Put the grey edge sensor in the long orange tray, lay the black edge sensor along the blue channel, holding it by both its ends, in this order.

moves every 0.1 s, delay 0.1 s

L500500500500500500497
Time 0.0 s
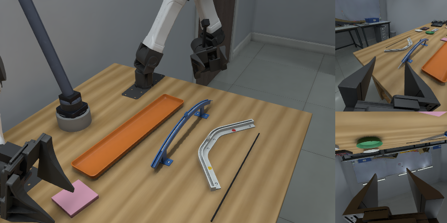C535 R451620349592533478523504597075 L541621500529516406405515473075

L499501498502501500500
L498503495506503499494
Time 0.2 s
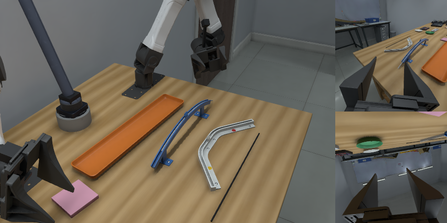C535 R451620349592533478523504597075 L541621500529516406405514473072

L496505493511505497500
L494507490515508496494
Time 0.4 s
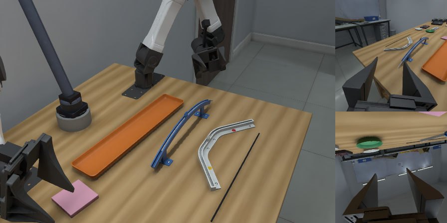C535 R451620349592533478522504597075 L541622499527521406404517476066

L494509489518508495500
L495511489519508495494
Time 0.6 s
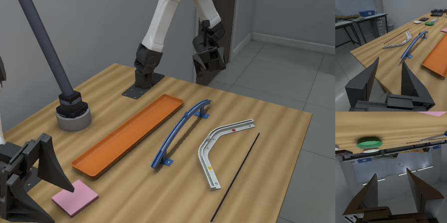C535 R451620349592533477523504597075 L540624497523530407404522484060

L496511489519508495500
L496511489520508496495
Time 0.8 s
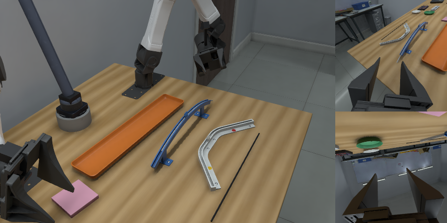C535 R451620349592533478523504597075 L539625495519540410404527491054

L495511489520508496500
L495510489520508495494
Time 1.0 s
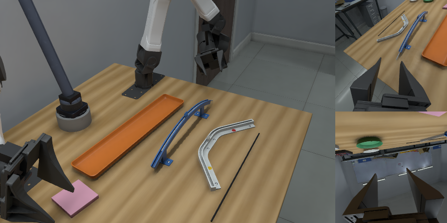C535 R451620349592533477523504597075 L539627494517548414404529498049

L496511490519508495500
L495511490520508495494
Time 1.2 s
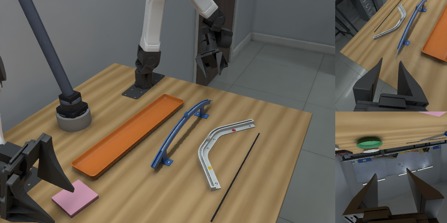C535 R451620349592533477523504597075 L538629491513560421406532509043

L495511490520507495500
L495511490520507495494
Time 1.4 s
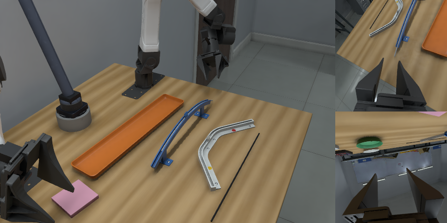C535 R451620349592533477523504597075 L537631490512567427407533515037

L496510491519507495500
L495511491519507496497
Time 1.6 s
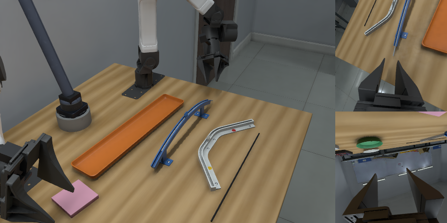C535 R451620349592533478523504597075 L537633488511577437410534526031

L495510492517506496500
L496508494514505497500
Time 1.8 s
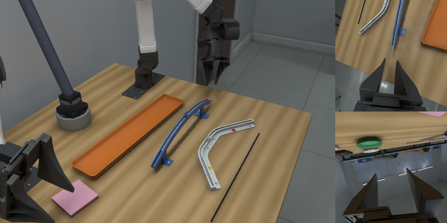C535 R451620349592533478523504597075 L536635486510583445412533534028

L498505497510503498500
hold
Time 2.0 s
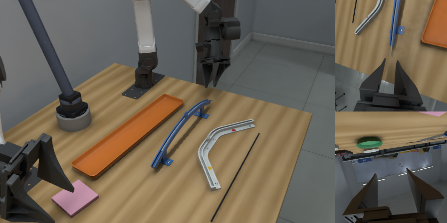C535 R451620349592533477523504597075 L535636485510586451413531538028

hold
hold
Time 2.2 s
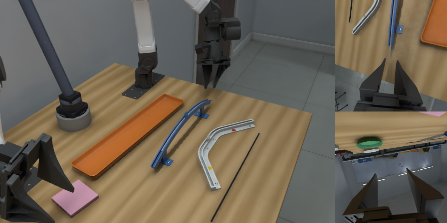C535 R451620349592533477523504597075 L535636485509587452413531539028

L501506494499500500500
L501513489498501502495
L501521485
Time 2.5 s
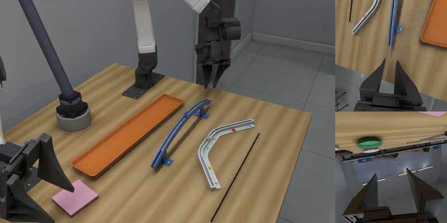C535 R451620349592533478522504597075 L535636485510587451413531538028

L500525484498501503500
L499523486
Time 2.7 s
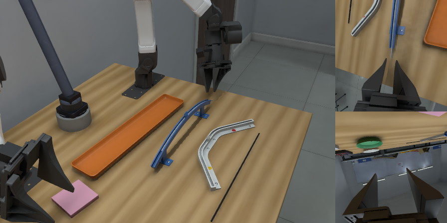C535 R451620349592533478522504597075 L536639482509586451413531539023

L499517490
L498510494
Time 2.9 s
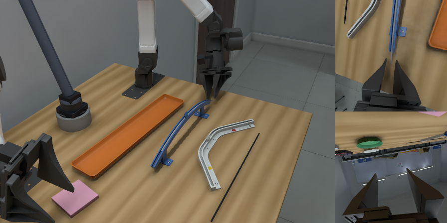C535 R451620349592533478523504597075 L536644480507586450413530539023

hold
hold
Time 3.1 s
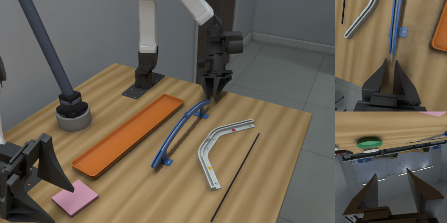C535 R451620349592533477523504597075 L537646479508586450413531539023

L498503498500500501477
hold
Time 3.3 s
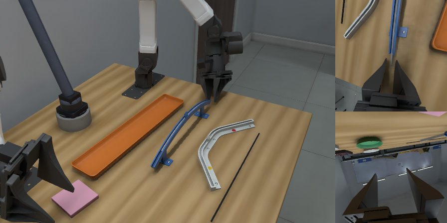C535 R451620349592533478523504597075 L537646479508586450413531539023

hold
hold
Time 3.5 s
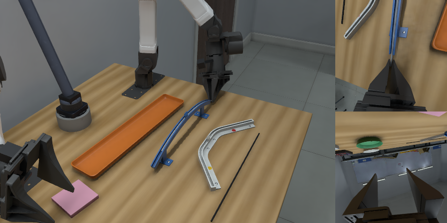C535 R451620349592533478523504597075 L537646479508586450413531539001

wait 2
L497494496499500500500
L496484493498501499500
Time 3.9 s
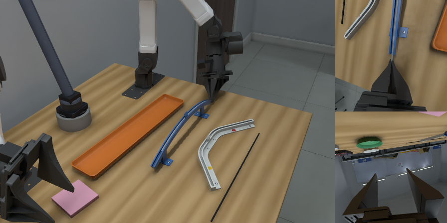C535 R451620349592533478523504597075 L537646479508586450413531539001

L492470488498502497500
L490457484497503496500
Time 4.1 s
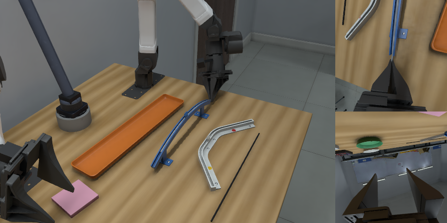C535 R451620349592533478523504597075 L536644478508586449414531539001

L488447481497503495500
L487444480497504495500
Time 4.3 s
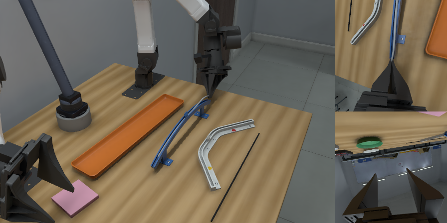C535 R451620349592533478523504597075 L533635475509585448415534541001

L484444477497504495500
L483447475498504495500
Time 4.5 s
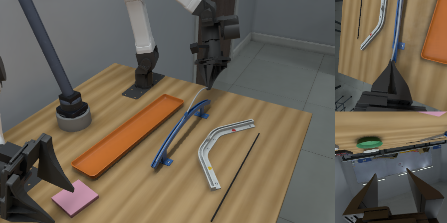C535 R451620349592533477523504597075 L531626471510584447418537543001

L481449472498504494500
L481451470498505494500
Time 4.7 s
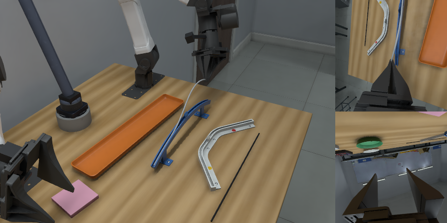C535 R451620349592533478523504597075 L528616466511583445420540544001

L481453466497505493500
L482454463497505493500
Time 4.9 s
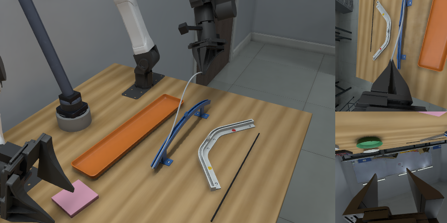C535 R451620349592533478523504597075 L524608460512581443423544546001

L482457460498505494500
L483459460499505494500
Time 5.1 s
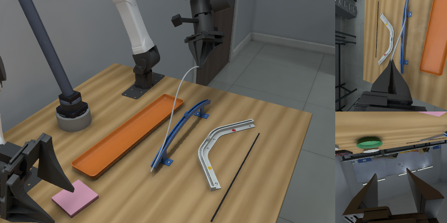C535 R451620349592533477523504597075 L522602455513580441426547548001

L484461460498505494500
L486462460498505495500
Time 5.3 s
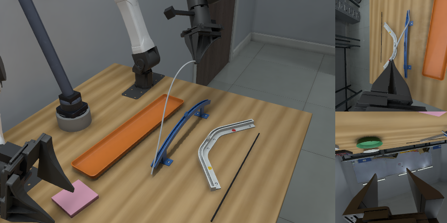C535 R451620349592533477523504597075 L518592445515578439431552550001

L490463461499504496500
L494462463499504495500
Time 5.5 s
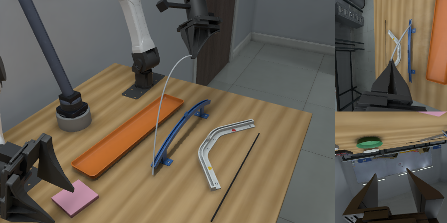C535 R451620349592533477523504597075 L516587439515577438434555551001

L496462465499504495500
L495462466499504496500
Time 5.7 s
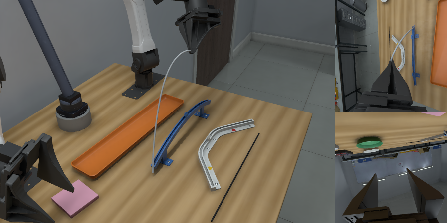C535 R451620349592533478523504597075 L515578431516575436438558552001

L487467471499505498500
L477472476499507499500
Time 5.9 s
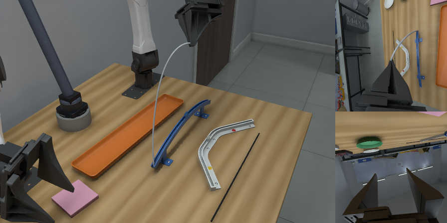C535 R451620349592533477523504597075 L514572426516574435440560553001

L467479482499509499500
L462484484499510500500
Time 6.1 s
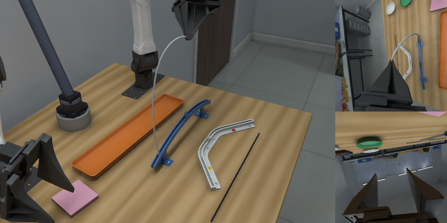C535 R451620349592533478523504597075 L510567421514573433443561555001

L459490486499510500500
L458493485499510500500
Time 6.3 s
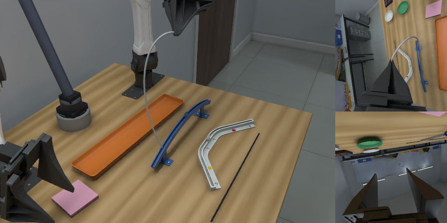C535 R451620349592533478523504597075 L503564418510572432447562558001

L457498485499510500500
L458500485499510500500
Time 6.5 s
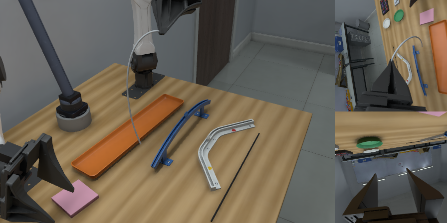C535 R451620349592533478523504597075 L495562416505572430452563561001

L460500485499509499500
L464501486499509499500
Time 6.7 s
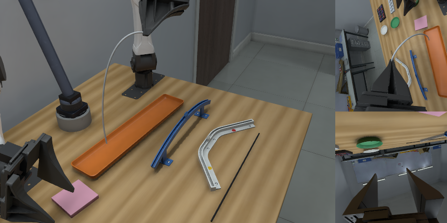C535 R451620349592533478523504597075 L487562414500571430456563564001

L473500488499507500500
L483498491
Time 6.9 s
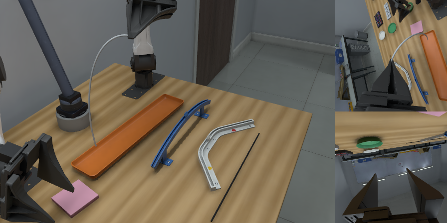C535 R451620349592533477523504597075 L480563411496571430460563567001

L491496494
L497496496498500499500
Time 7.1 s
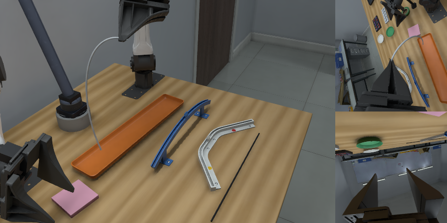C535 R451620349592533477523504597075 L476563410493572431462563568001

hold
hold
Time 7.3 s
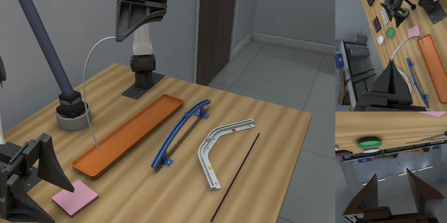C535 R451620349592533478523504597075 L476563410493571430463563568001

hold
hold
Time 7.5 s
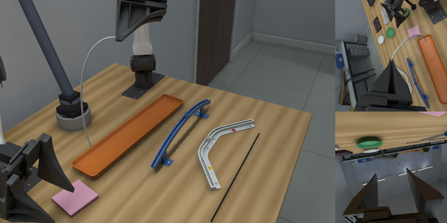C535 R451620349592533477523504597075 L476563410493571430463563568001

hold
hold
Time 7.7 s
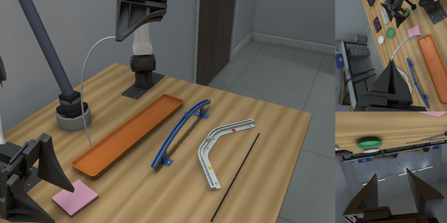C535 R451620349592533477523504597075 L475563410493571430463563568001

hold
hold
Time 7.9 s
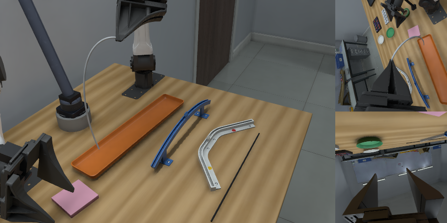C535 R451620349592533477523504597075 L475563410493571430463563568001

hold
hold
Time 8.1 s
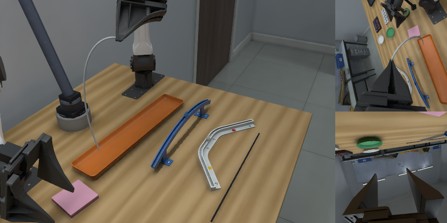C535 R451620349592533477523504597075 L475563410493571430463563568001

hold
hold
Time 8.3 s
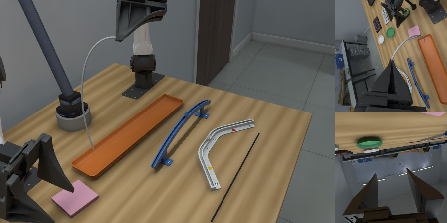C535 R451620349592533477523504597075 L475563410493571430463563568001

hold
hold
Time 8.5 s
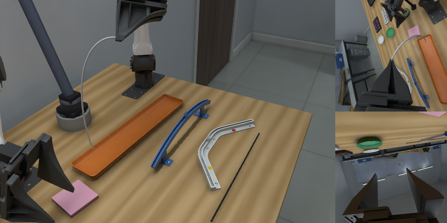C535 R451620349592533477523504597075 L475563410493571430463563568001

hold
hold
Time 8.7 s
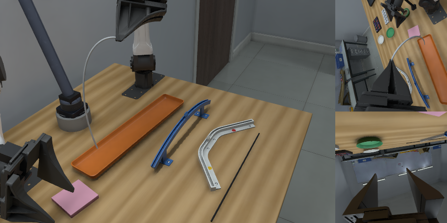C535 R451620349592533477523504597075 L475563410493571430463563568001

L500498497
hold
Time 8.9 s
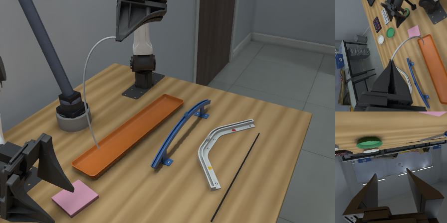C535 R451620349592533478523504597075 L475563410493571430463563568001

hold
hold
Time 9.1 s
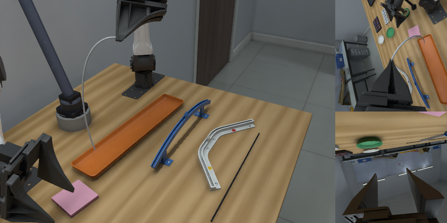C535 R451620349592533478523504597075 L476563410493571430463563568001

hold
hold
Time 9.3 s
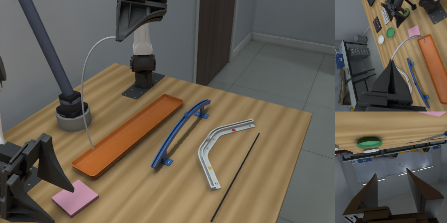C535 R451620349592533477523504597075 L476563410493571430463563568001

hold
hold
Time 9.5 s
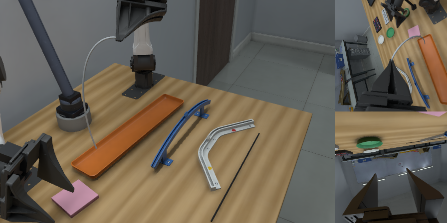C535 R451620349592533477523504597075 L476563410493571430463563568001

hold
hold
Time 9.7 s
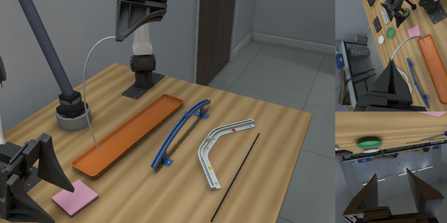C535 R451620349592533477523504597075 L476563410493571430463563568001

hold
hold
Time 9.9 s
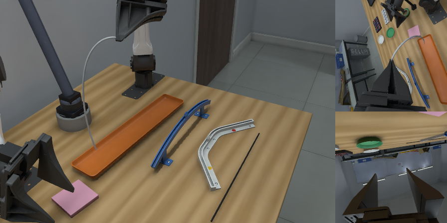C535 R451620349592533477523504597075 L476563410493571430463563568001

hold
L500504499
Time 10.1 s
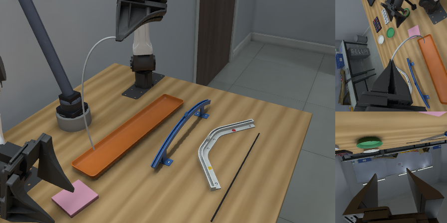C535 R451620349592533477523504597075 L475563410493571430463563568001

L502512501500499500500
L505527508501497501500
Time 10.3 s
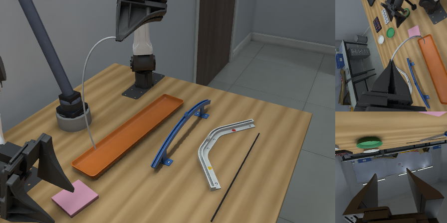C535 R451620349592533477523504597075 L476564410494571430463563568001

L508536516502494502500
L512542525502491503500
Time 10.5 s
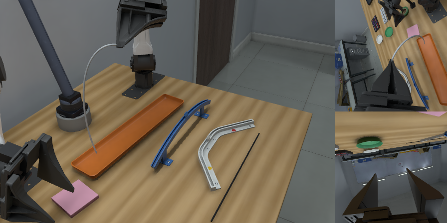C535 R451620349592533477523504597075 L476568410494572431462562568001

L514543531502489503500
L513545534503489504500
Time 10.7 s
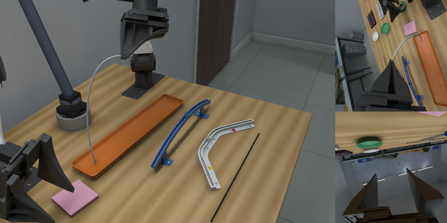C535 R451620349592533477523504597075 L478578416496574433456559567001

L512546534504490505500
L513547533504490506500
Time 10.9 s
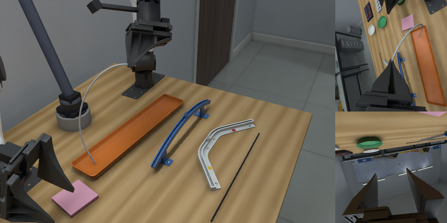C535 R451620349592533478523504597075 L480587423498575434450556566001

L515546534504490506500
L515545537503491505500
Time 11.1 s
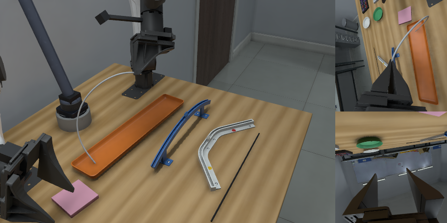C535 R451620349592533478523504597075 L482594427500577436446553565001

L514544539503491504500
L512544538503492504500
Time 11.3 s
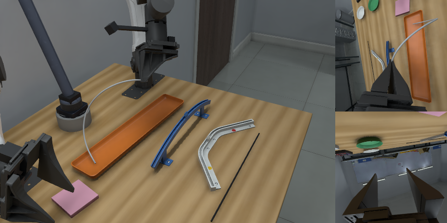C535 R451620349592533477523504597075 L486604436502579439439549562001

L511544536503492505500
L511542535503492505500
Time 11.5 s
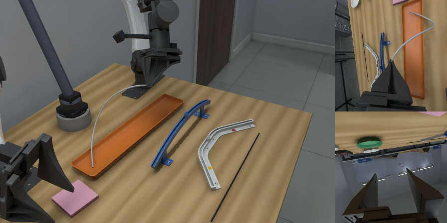C535 R451620349592533478523504597075 L488613443503581441435546560001

L511540535502492504500
L511538535502492504500
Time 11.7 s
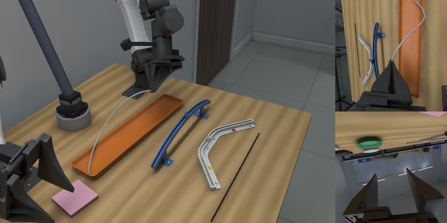C535 R451620349592533478523504597075 L490619448503582443431543558001

L511537534503493504500
L510534532502493504500
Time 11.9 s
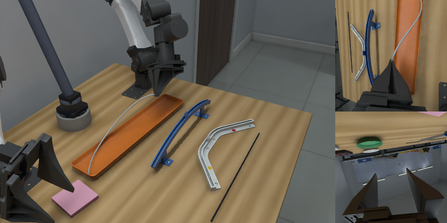C535 R451620349592533477523504597075 L493627457505584446426540554001

L509532530502494504500
L508531529502494505500
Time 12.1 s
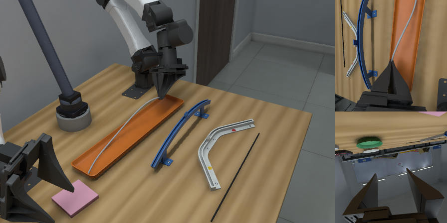C535 R451620349592533478523504597075 L495634463507585447423538551001

L509529528502494505500
L506523522501495504500
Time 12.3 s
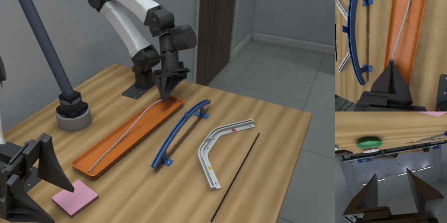C535 R451620349592533477523504597075 L498639468507586450420535549001

L503516515500497502500
L500509507
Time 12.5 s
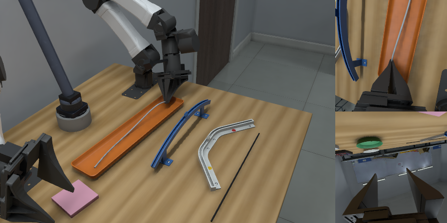C535 R451620349592533477523504597075 L499643472507587451418533547001

L499504502
hold
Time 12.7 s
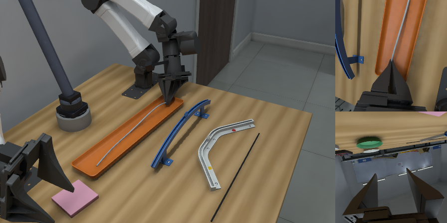C535 R451620349592533478523504597075 L499645474507587451417532546001

hold
L499501499499500501519
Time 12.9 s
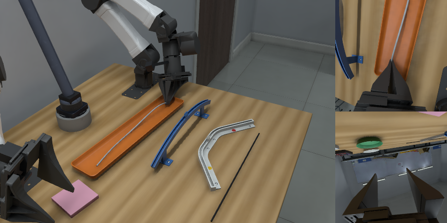C535 R451620349592533477523504597075 L499645474507587451417532546001

hold
L499500499
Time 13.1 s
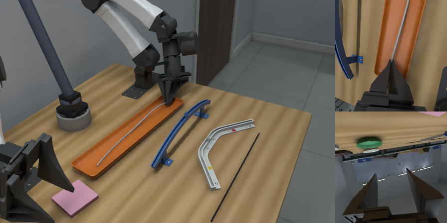C535 R451620349592533477523504597075 L499645474507587452417532546015

hold
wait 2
R507501501500498502500 L500494499
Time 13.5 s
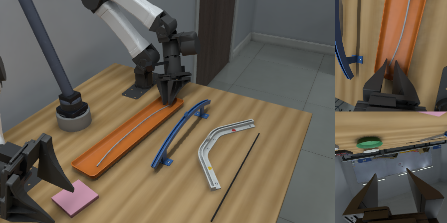C535 R451620349592533477523504597075 L499645474507587451417532546020

R515503503500496504493 L502485498
R528504506501491507500 L505472497500500501500
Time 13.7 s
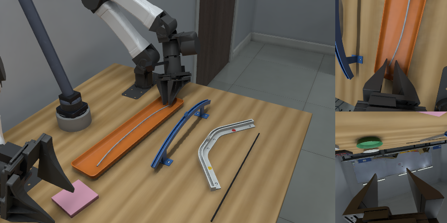C535 R452621349592533478522504597075 L499644474507587451417532546020

R537503507500488509492 L510461495500499500503
R545501508499485511500 L516454493
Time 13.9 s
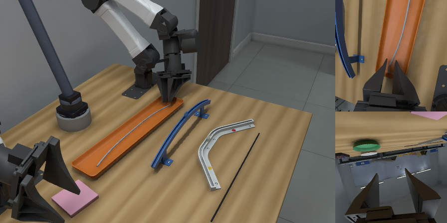C535 R458623351591540485515503599063 L500639473506587452417531546023

R548500509497483511495 L520453490501498502500
R548499510497482512500 L529459484501497505500
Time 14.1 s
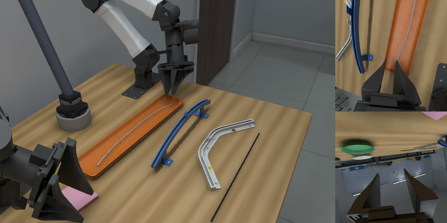C535 R464624352589545492508503600063 L502633472506587452416531545023

R547502511498482513495 L538468478500496508503
R545501512498483513500 L546481474500495510500
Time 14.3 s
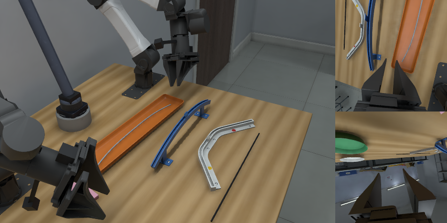C535 R475624355585553503493505600053 L509623469504588452414528543026

R544501513498483513496 L549490471500494512500
R542501513497482513500 L551496469500493513500
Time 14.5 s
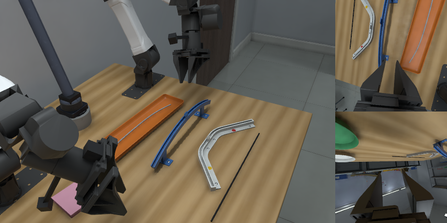C535 R484624357580559511482506598049 L518620464500588453411522540026

R540502512496482513495 L551498468500493513503
R538503511496482513500 L551500469500493513500
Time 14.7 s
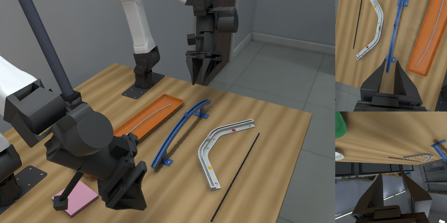C535 R490624358575563517473506596049 L525620460496588453408516537026

R538506511496482513496 L550502469500493513500
R538509510495482512500 L548507471500494512500
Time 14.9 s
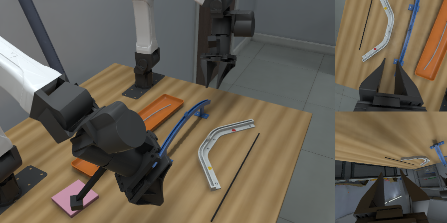C535 R499624361566571525459506591040 L537620453491588453405507532029

R537513511495482512496 L545513472500496510500
R537517511494482512500 L542520474499497507500
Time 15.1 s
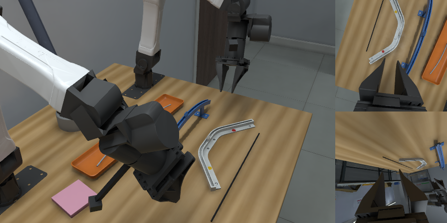C535 R505625362560574529451505587040 L544620450488587452404502529029

R537521511494482511496 L539525475
R537525511494482511500 L535528478
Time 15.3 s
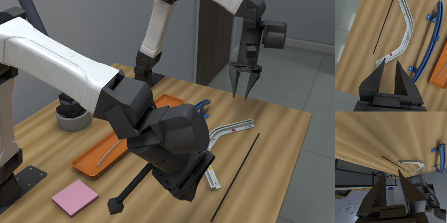C535 R514628365549580533439504579032 L554625444485586452404498526029

R534527511494483511500 L531527480
R528525510495485510500 L524522483
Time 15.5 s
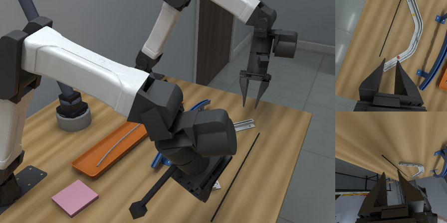C535 R521632366541584535431503572032 L561630441484586452404497526029

R519521508496489508500 L516515487
R510514505498493505500 L509508491
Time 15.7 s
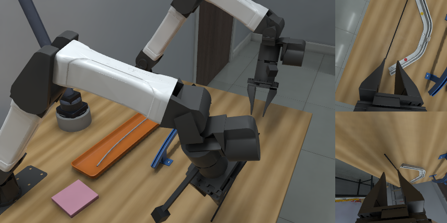C535 R525635368535587536425502567032 L564633439484586452403497526029

hold
R500506501
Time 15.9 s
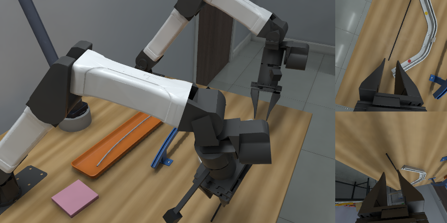C535 R527638369530588536422501563032 L566635438484586452403497526029

hold
R500505501499499502492 L500503496500500501496
R498505499498500500500 L498511495501500501500
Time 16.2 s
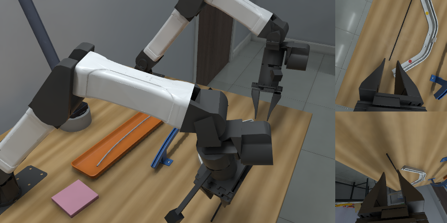C535 R527638369530588536422501563032 L566635438484586452403497526029

R496506498497502499487 L495519494502500501490
R495511498496502499500 L493526492503500501500
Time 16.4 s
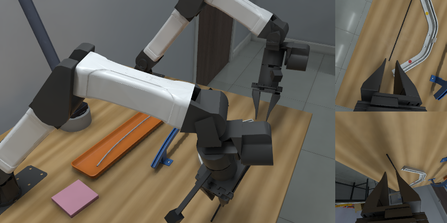C535 R527638368530588536422501563024 L566635437484586452404497526025

R495512498 L491528492
R498513499497501499500 L494526494
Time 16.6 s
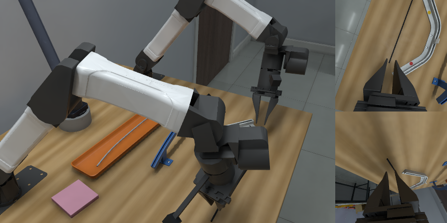C535 R526642368530589534423501564019 L565638436485587453404497526019

R499513500498500499500 L496523497
R500510500499500499500 L497519499
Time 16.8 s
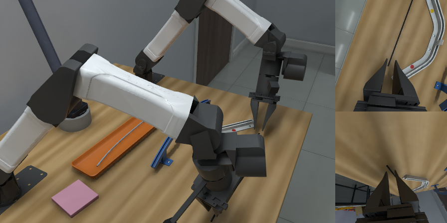C535 R525647368529590532423502564019 L564643434484587453404496526019

R500507500 L496516500
R500509501 L497515500
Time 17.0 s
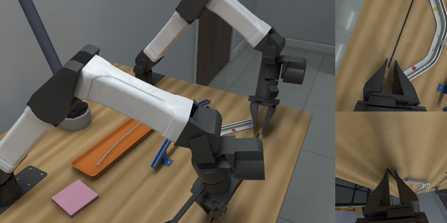C535 R525647367529590532424502564019 L564645434484587453404496526019

R500511502 L497515500
R500512501 L497514500
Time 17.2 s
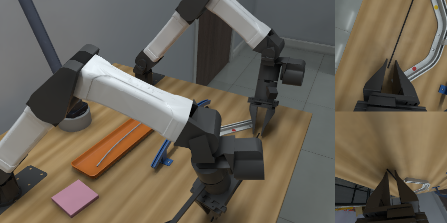C535 R525647367530590532423502564019 L564646434484587453404497526019

R500513500 L497512501
R500513501
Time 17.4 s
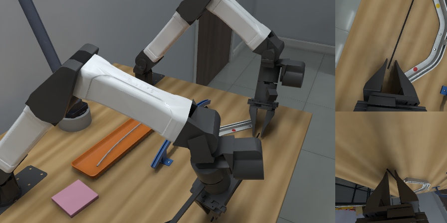C535 R525648367530590532423503564019 L564647434484587453404496526019

L497509500
R500513501500500501500
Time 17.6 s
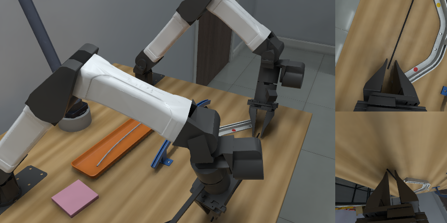C535 R525647368530590532423503564019 L564647434484587453404496526019

hold
hold
R501513501 L498511500
L498512500
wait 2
R501513501500500501481 L498512500502499501481
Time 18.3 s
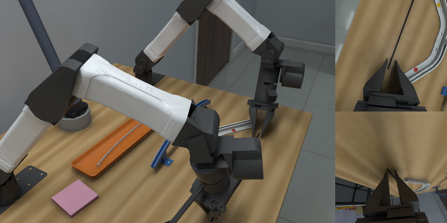C535 R525648368530590532424503564019 L564647434484587453404497526019

hold
L498512500502500501500
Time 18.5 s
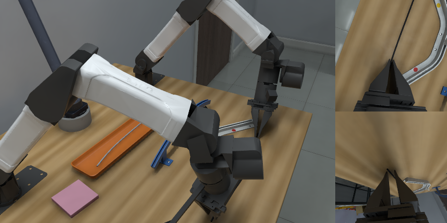C535 R526647367531589532424504564001 L564647434484587453403496526001

R498514501
hold
hold
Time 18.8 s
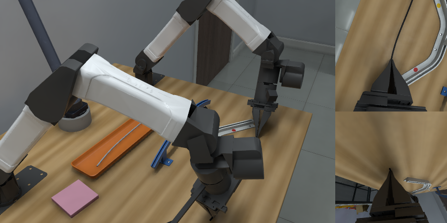C535 R526647367531589532424504564001 L564647434484587453403496526001

R501498501500500500500 L500498499501500499500
R503481500499500498500 L501483498500500498500
R502466501 L500468499
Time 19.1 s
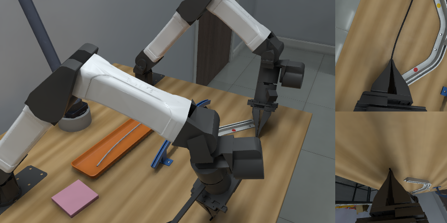C535 R526646367531590532424504564001 L564646434484587453403496526001

R501452502 L500453501
R499440506 L498440505498500495500
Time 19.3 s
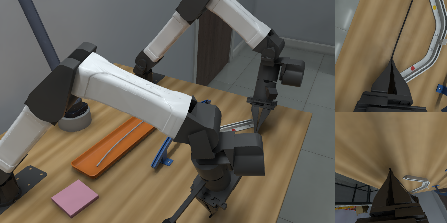C535 R525641368530590532424502564001 L563641435482587454403494525001

R494434512498499495500 L494435510498501493500
R486439518497498495500 L485441517498503494500
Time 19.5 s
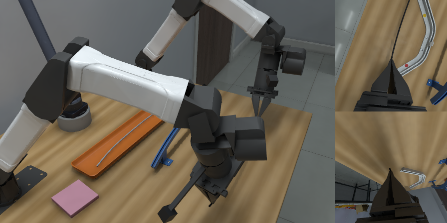C535 R524631369531590532423504564001 L561630436485587453403497526001

R477450524497496496500 L479451525498504495500
R472460529496494495500 L474461532497505494500
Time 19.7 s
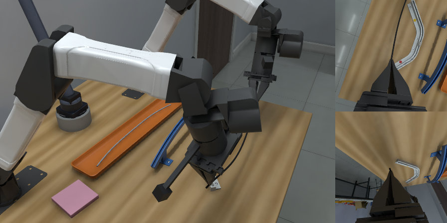C535 R521621373533589531422508562001 L558621440486587452404501529001

R467469533495493494500 L467468537496506494500
R464480536495493493500 L463478540496507493500
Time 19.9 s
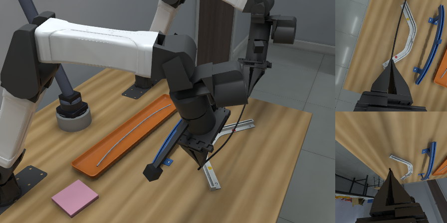C535 R515616379535589530419512558001 L553615446488586451405505532001

R462488538495493492500 L461487542496507492500
R462498539496494493500 L460497542496507493500
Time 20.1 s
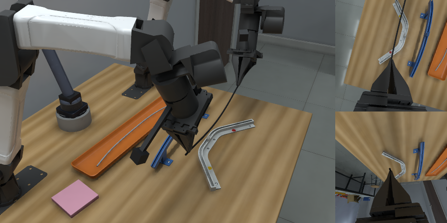C535 R508613387537588530417517553001 L546613454491586450407511536001

R463504539496495494500 L461504541496506494500
R466510535497496495500 L465509537497504495500
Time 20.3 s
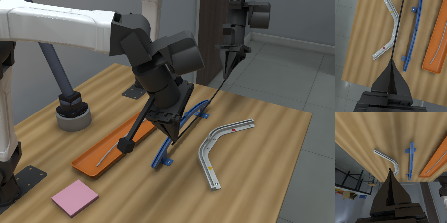C535 R502614394539587529416521550001 L539613462491586449409514540001

R469513531498497496500 L470512532497502496500
R477511522 L479510522
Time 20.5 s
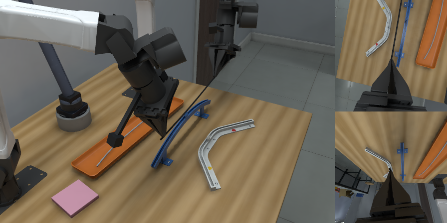C535 R497616399540587530415523548001 L534615467492585449410516541001

R485507514 L487507514
R492503507 L493503507
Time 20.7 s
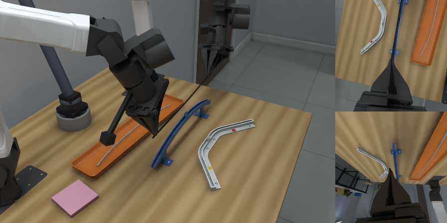C535 R493618404541586530415524547001 L530618471492585448410517541001

L497501503
R497500500
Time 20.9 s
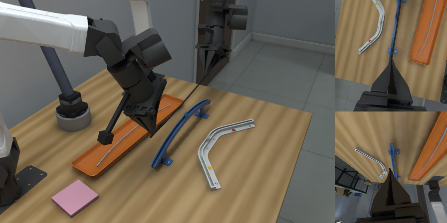C535 R492618404541586530415524547001 L529618472492585448410517541001

hold
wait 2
R498503499 L500505500499500499500
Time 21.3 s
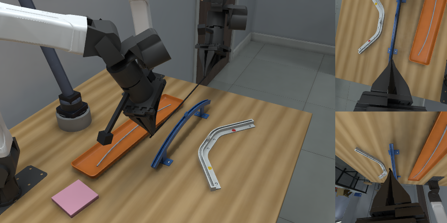C535 R492619404541586530415524547001 L529618472492585448410517541001

R498507499500501499500 L500511500499500500500
R496511500500502499500 L501516500
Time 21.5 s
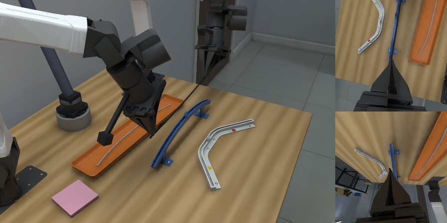C535 R492619404541586530415524547001 L529619472492585448410517541001

R496513500 L502519500
R497514498499502499500 L503520500
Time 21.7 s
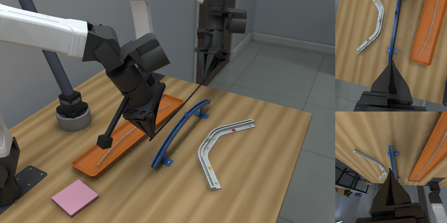C535 R492622405542586530416524548001 L529623472493585448410517541001

R499514496 L503518499499499501500
R502512495499501500500 L505512497
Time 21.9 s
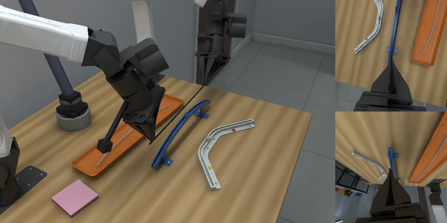C535 R492624405542586530416525548001 L530625472492585448410517541001

R504512494499500501500 L508508495499499500500
R505513493 L508507495
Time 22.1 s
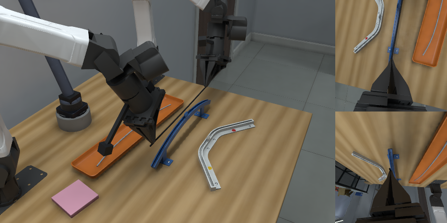C535 R492625404543585530416525548001 L530627471493585447410517540001

R504515493499500502500 L507507496
R501515494 L504509497
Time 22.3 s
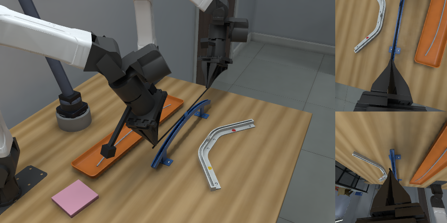C535 R494627404543585530416526548001 L532628471493585447410517540001

R499515496 L501511498499501501500
R497513497501500501500 L499512500498501502500
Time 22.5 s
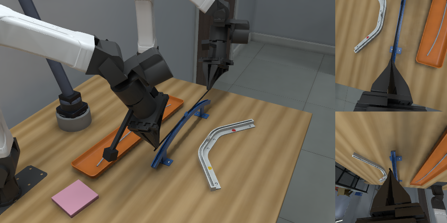C535 R494629403543585530416525548001 L532630470493585447410518540001

R497510498504499500500 L499512501497501504500
R497509498505499500500 L498510501497501504500
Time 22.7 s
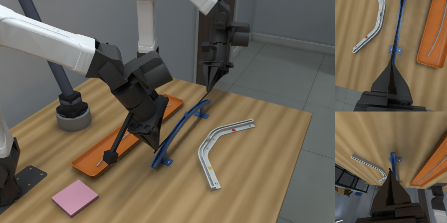C535 R494631403543585532416524548001 L532632471491584446410516541001

R498506499505499499500 L499509502497501504500
hold
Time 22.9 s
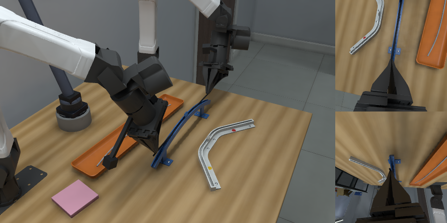C535 R494632403542584534415523548001 L532633471489583445410515541001

L500504501498500501500
hold
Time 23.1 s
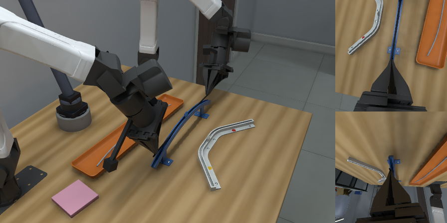C535 R494633404542583536415522548001 L532634471487582444410514541001

hold
R499500498501500499500 L500503500498500501500
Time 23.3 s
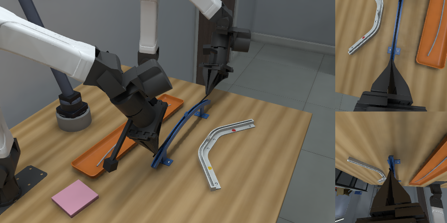C535 R494633404542583536415522548001 L532634471488582444410514541001

R499501498502499499500 L500504500
R499502498503499499500 L500506501497500502500
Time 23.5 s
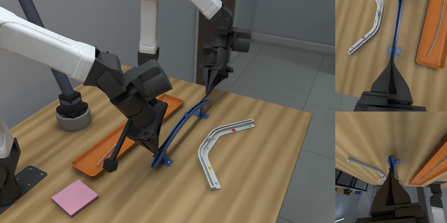C535 R494633403542583537415522548001 L532634471487581443410514541001

R499502498504499498500 L500506501496500503500
R499502498504500498500 L500507501496500503500
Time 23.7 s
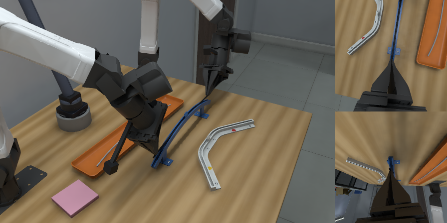C535 R494634404543582539415521548001 L532635471486580442410514541001

R499503498503500499500 L500507501497500502500
R499503498503500499500 L500506501497500502500
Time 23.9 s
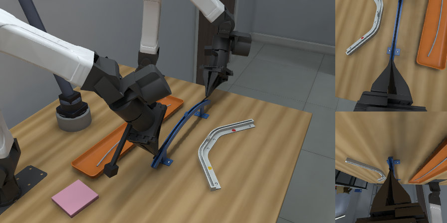C535 R494634403543581541415521549001 L532635471484579441410513541001

R498503498503499499500 L500506501497500502500
R498503497
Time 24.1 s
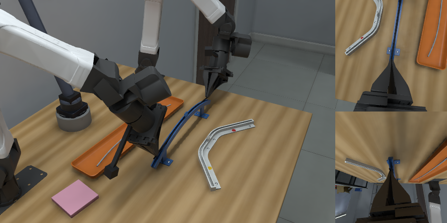C535 R494635404544580542415520549001 L532636471483578439409512541001

hold
hold
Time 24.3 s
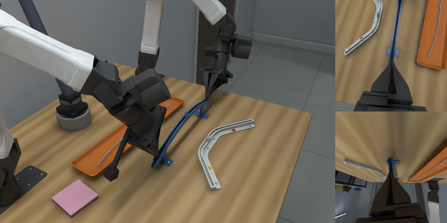C535 R494635404543579544415520548001 L532636471483577439409512541001

R498501497500501500500
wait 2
R498500497500501500513 L501503501499500500512
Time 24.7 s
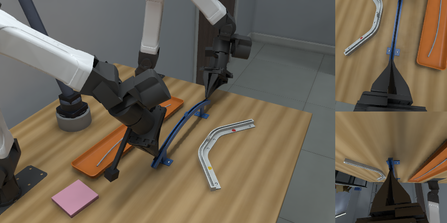C535 R494635404543579544415520548001 L532636471483577439409512541001

hold
hold
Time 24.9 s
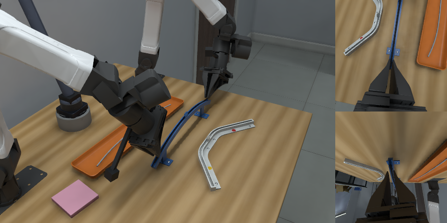C535 R494635404543579544415520548014 L532637471482577439409512541013

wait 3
R498493496500500499500 L502496503
R498486494 L504490507500500499503
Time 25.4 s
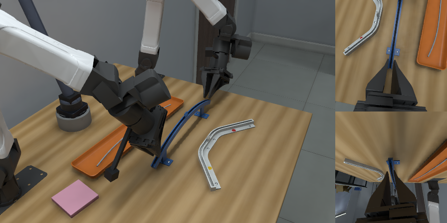C535 R494635403544579544415520548014 L532637471482577439409512541013

R494478490500500499500 L506481512501500498500
R492470488499500499513 L507473517502500496510
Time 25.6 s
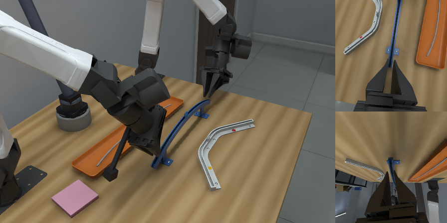C535 R493634403543579543415520548014 L531636472482577439409511541017

R490460488494501498500 L506463520504499492500
R488454490490503499516 L504456521506498489510
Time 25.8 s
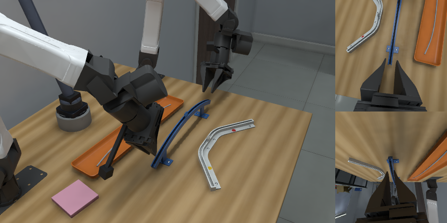C535 R491630400543580542415520548021 L532632475482578439409511540027

R489454491488504499500 L501456519508498488500
R490459494488504499503 L500461516508499488503
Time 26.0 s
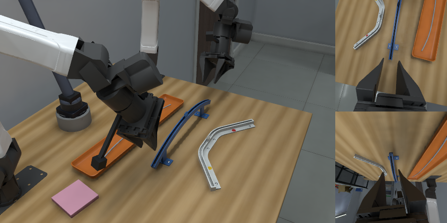C535 R489623398543582537416523548037 L533624478488580442409515540037

R492469496491502499500 L499472512506499491500
R494478497494502499500 L499481508504499494500
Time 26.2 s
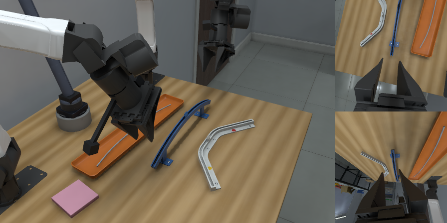C535 R487616397544585529417527549040 L533617481494584446410520539040

R497486499497501499500 L499489505
R499490500 L500494503502500497500
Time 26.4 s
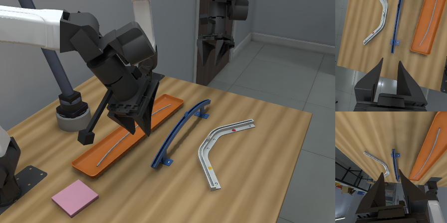C535 R486612396544586524417529548040 L533613482498585448411522539040

L501496503
hold
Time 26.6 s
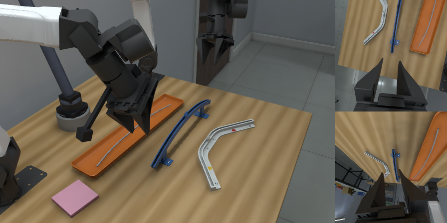C535 R486611396544586524417529548040 L533613483498586448411522539040

hold
hold
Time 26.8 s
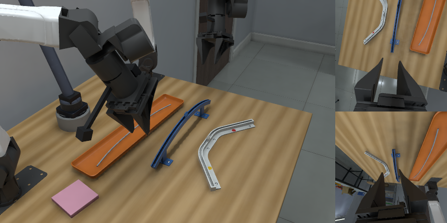C535 R486611396544586524417529548040 L533613483498586448411522539040

hold
hold
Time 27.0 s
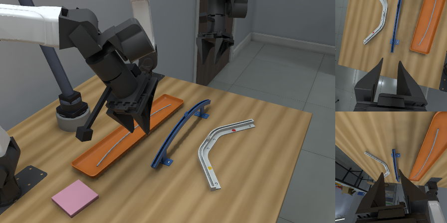C535 R486611396544586524417529548040 L533613483498586448411522539040

hold
hold
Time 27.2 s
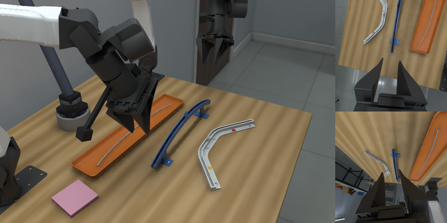C535 R486611396544586524417529548040 L533613483498586448411522539040

hold
hold
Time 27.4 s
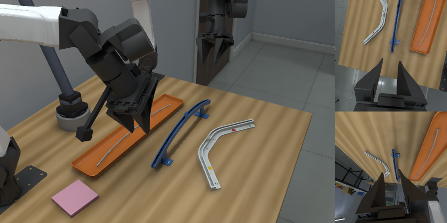C535 R486611396544586524417529548040 L533613483498586448411522539040

done
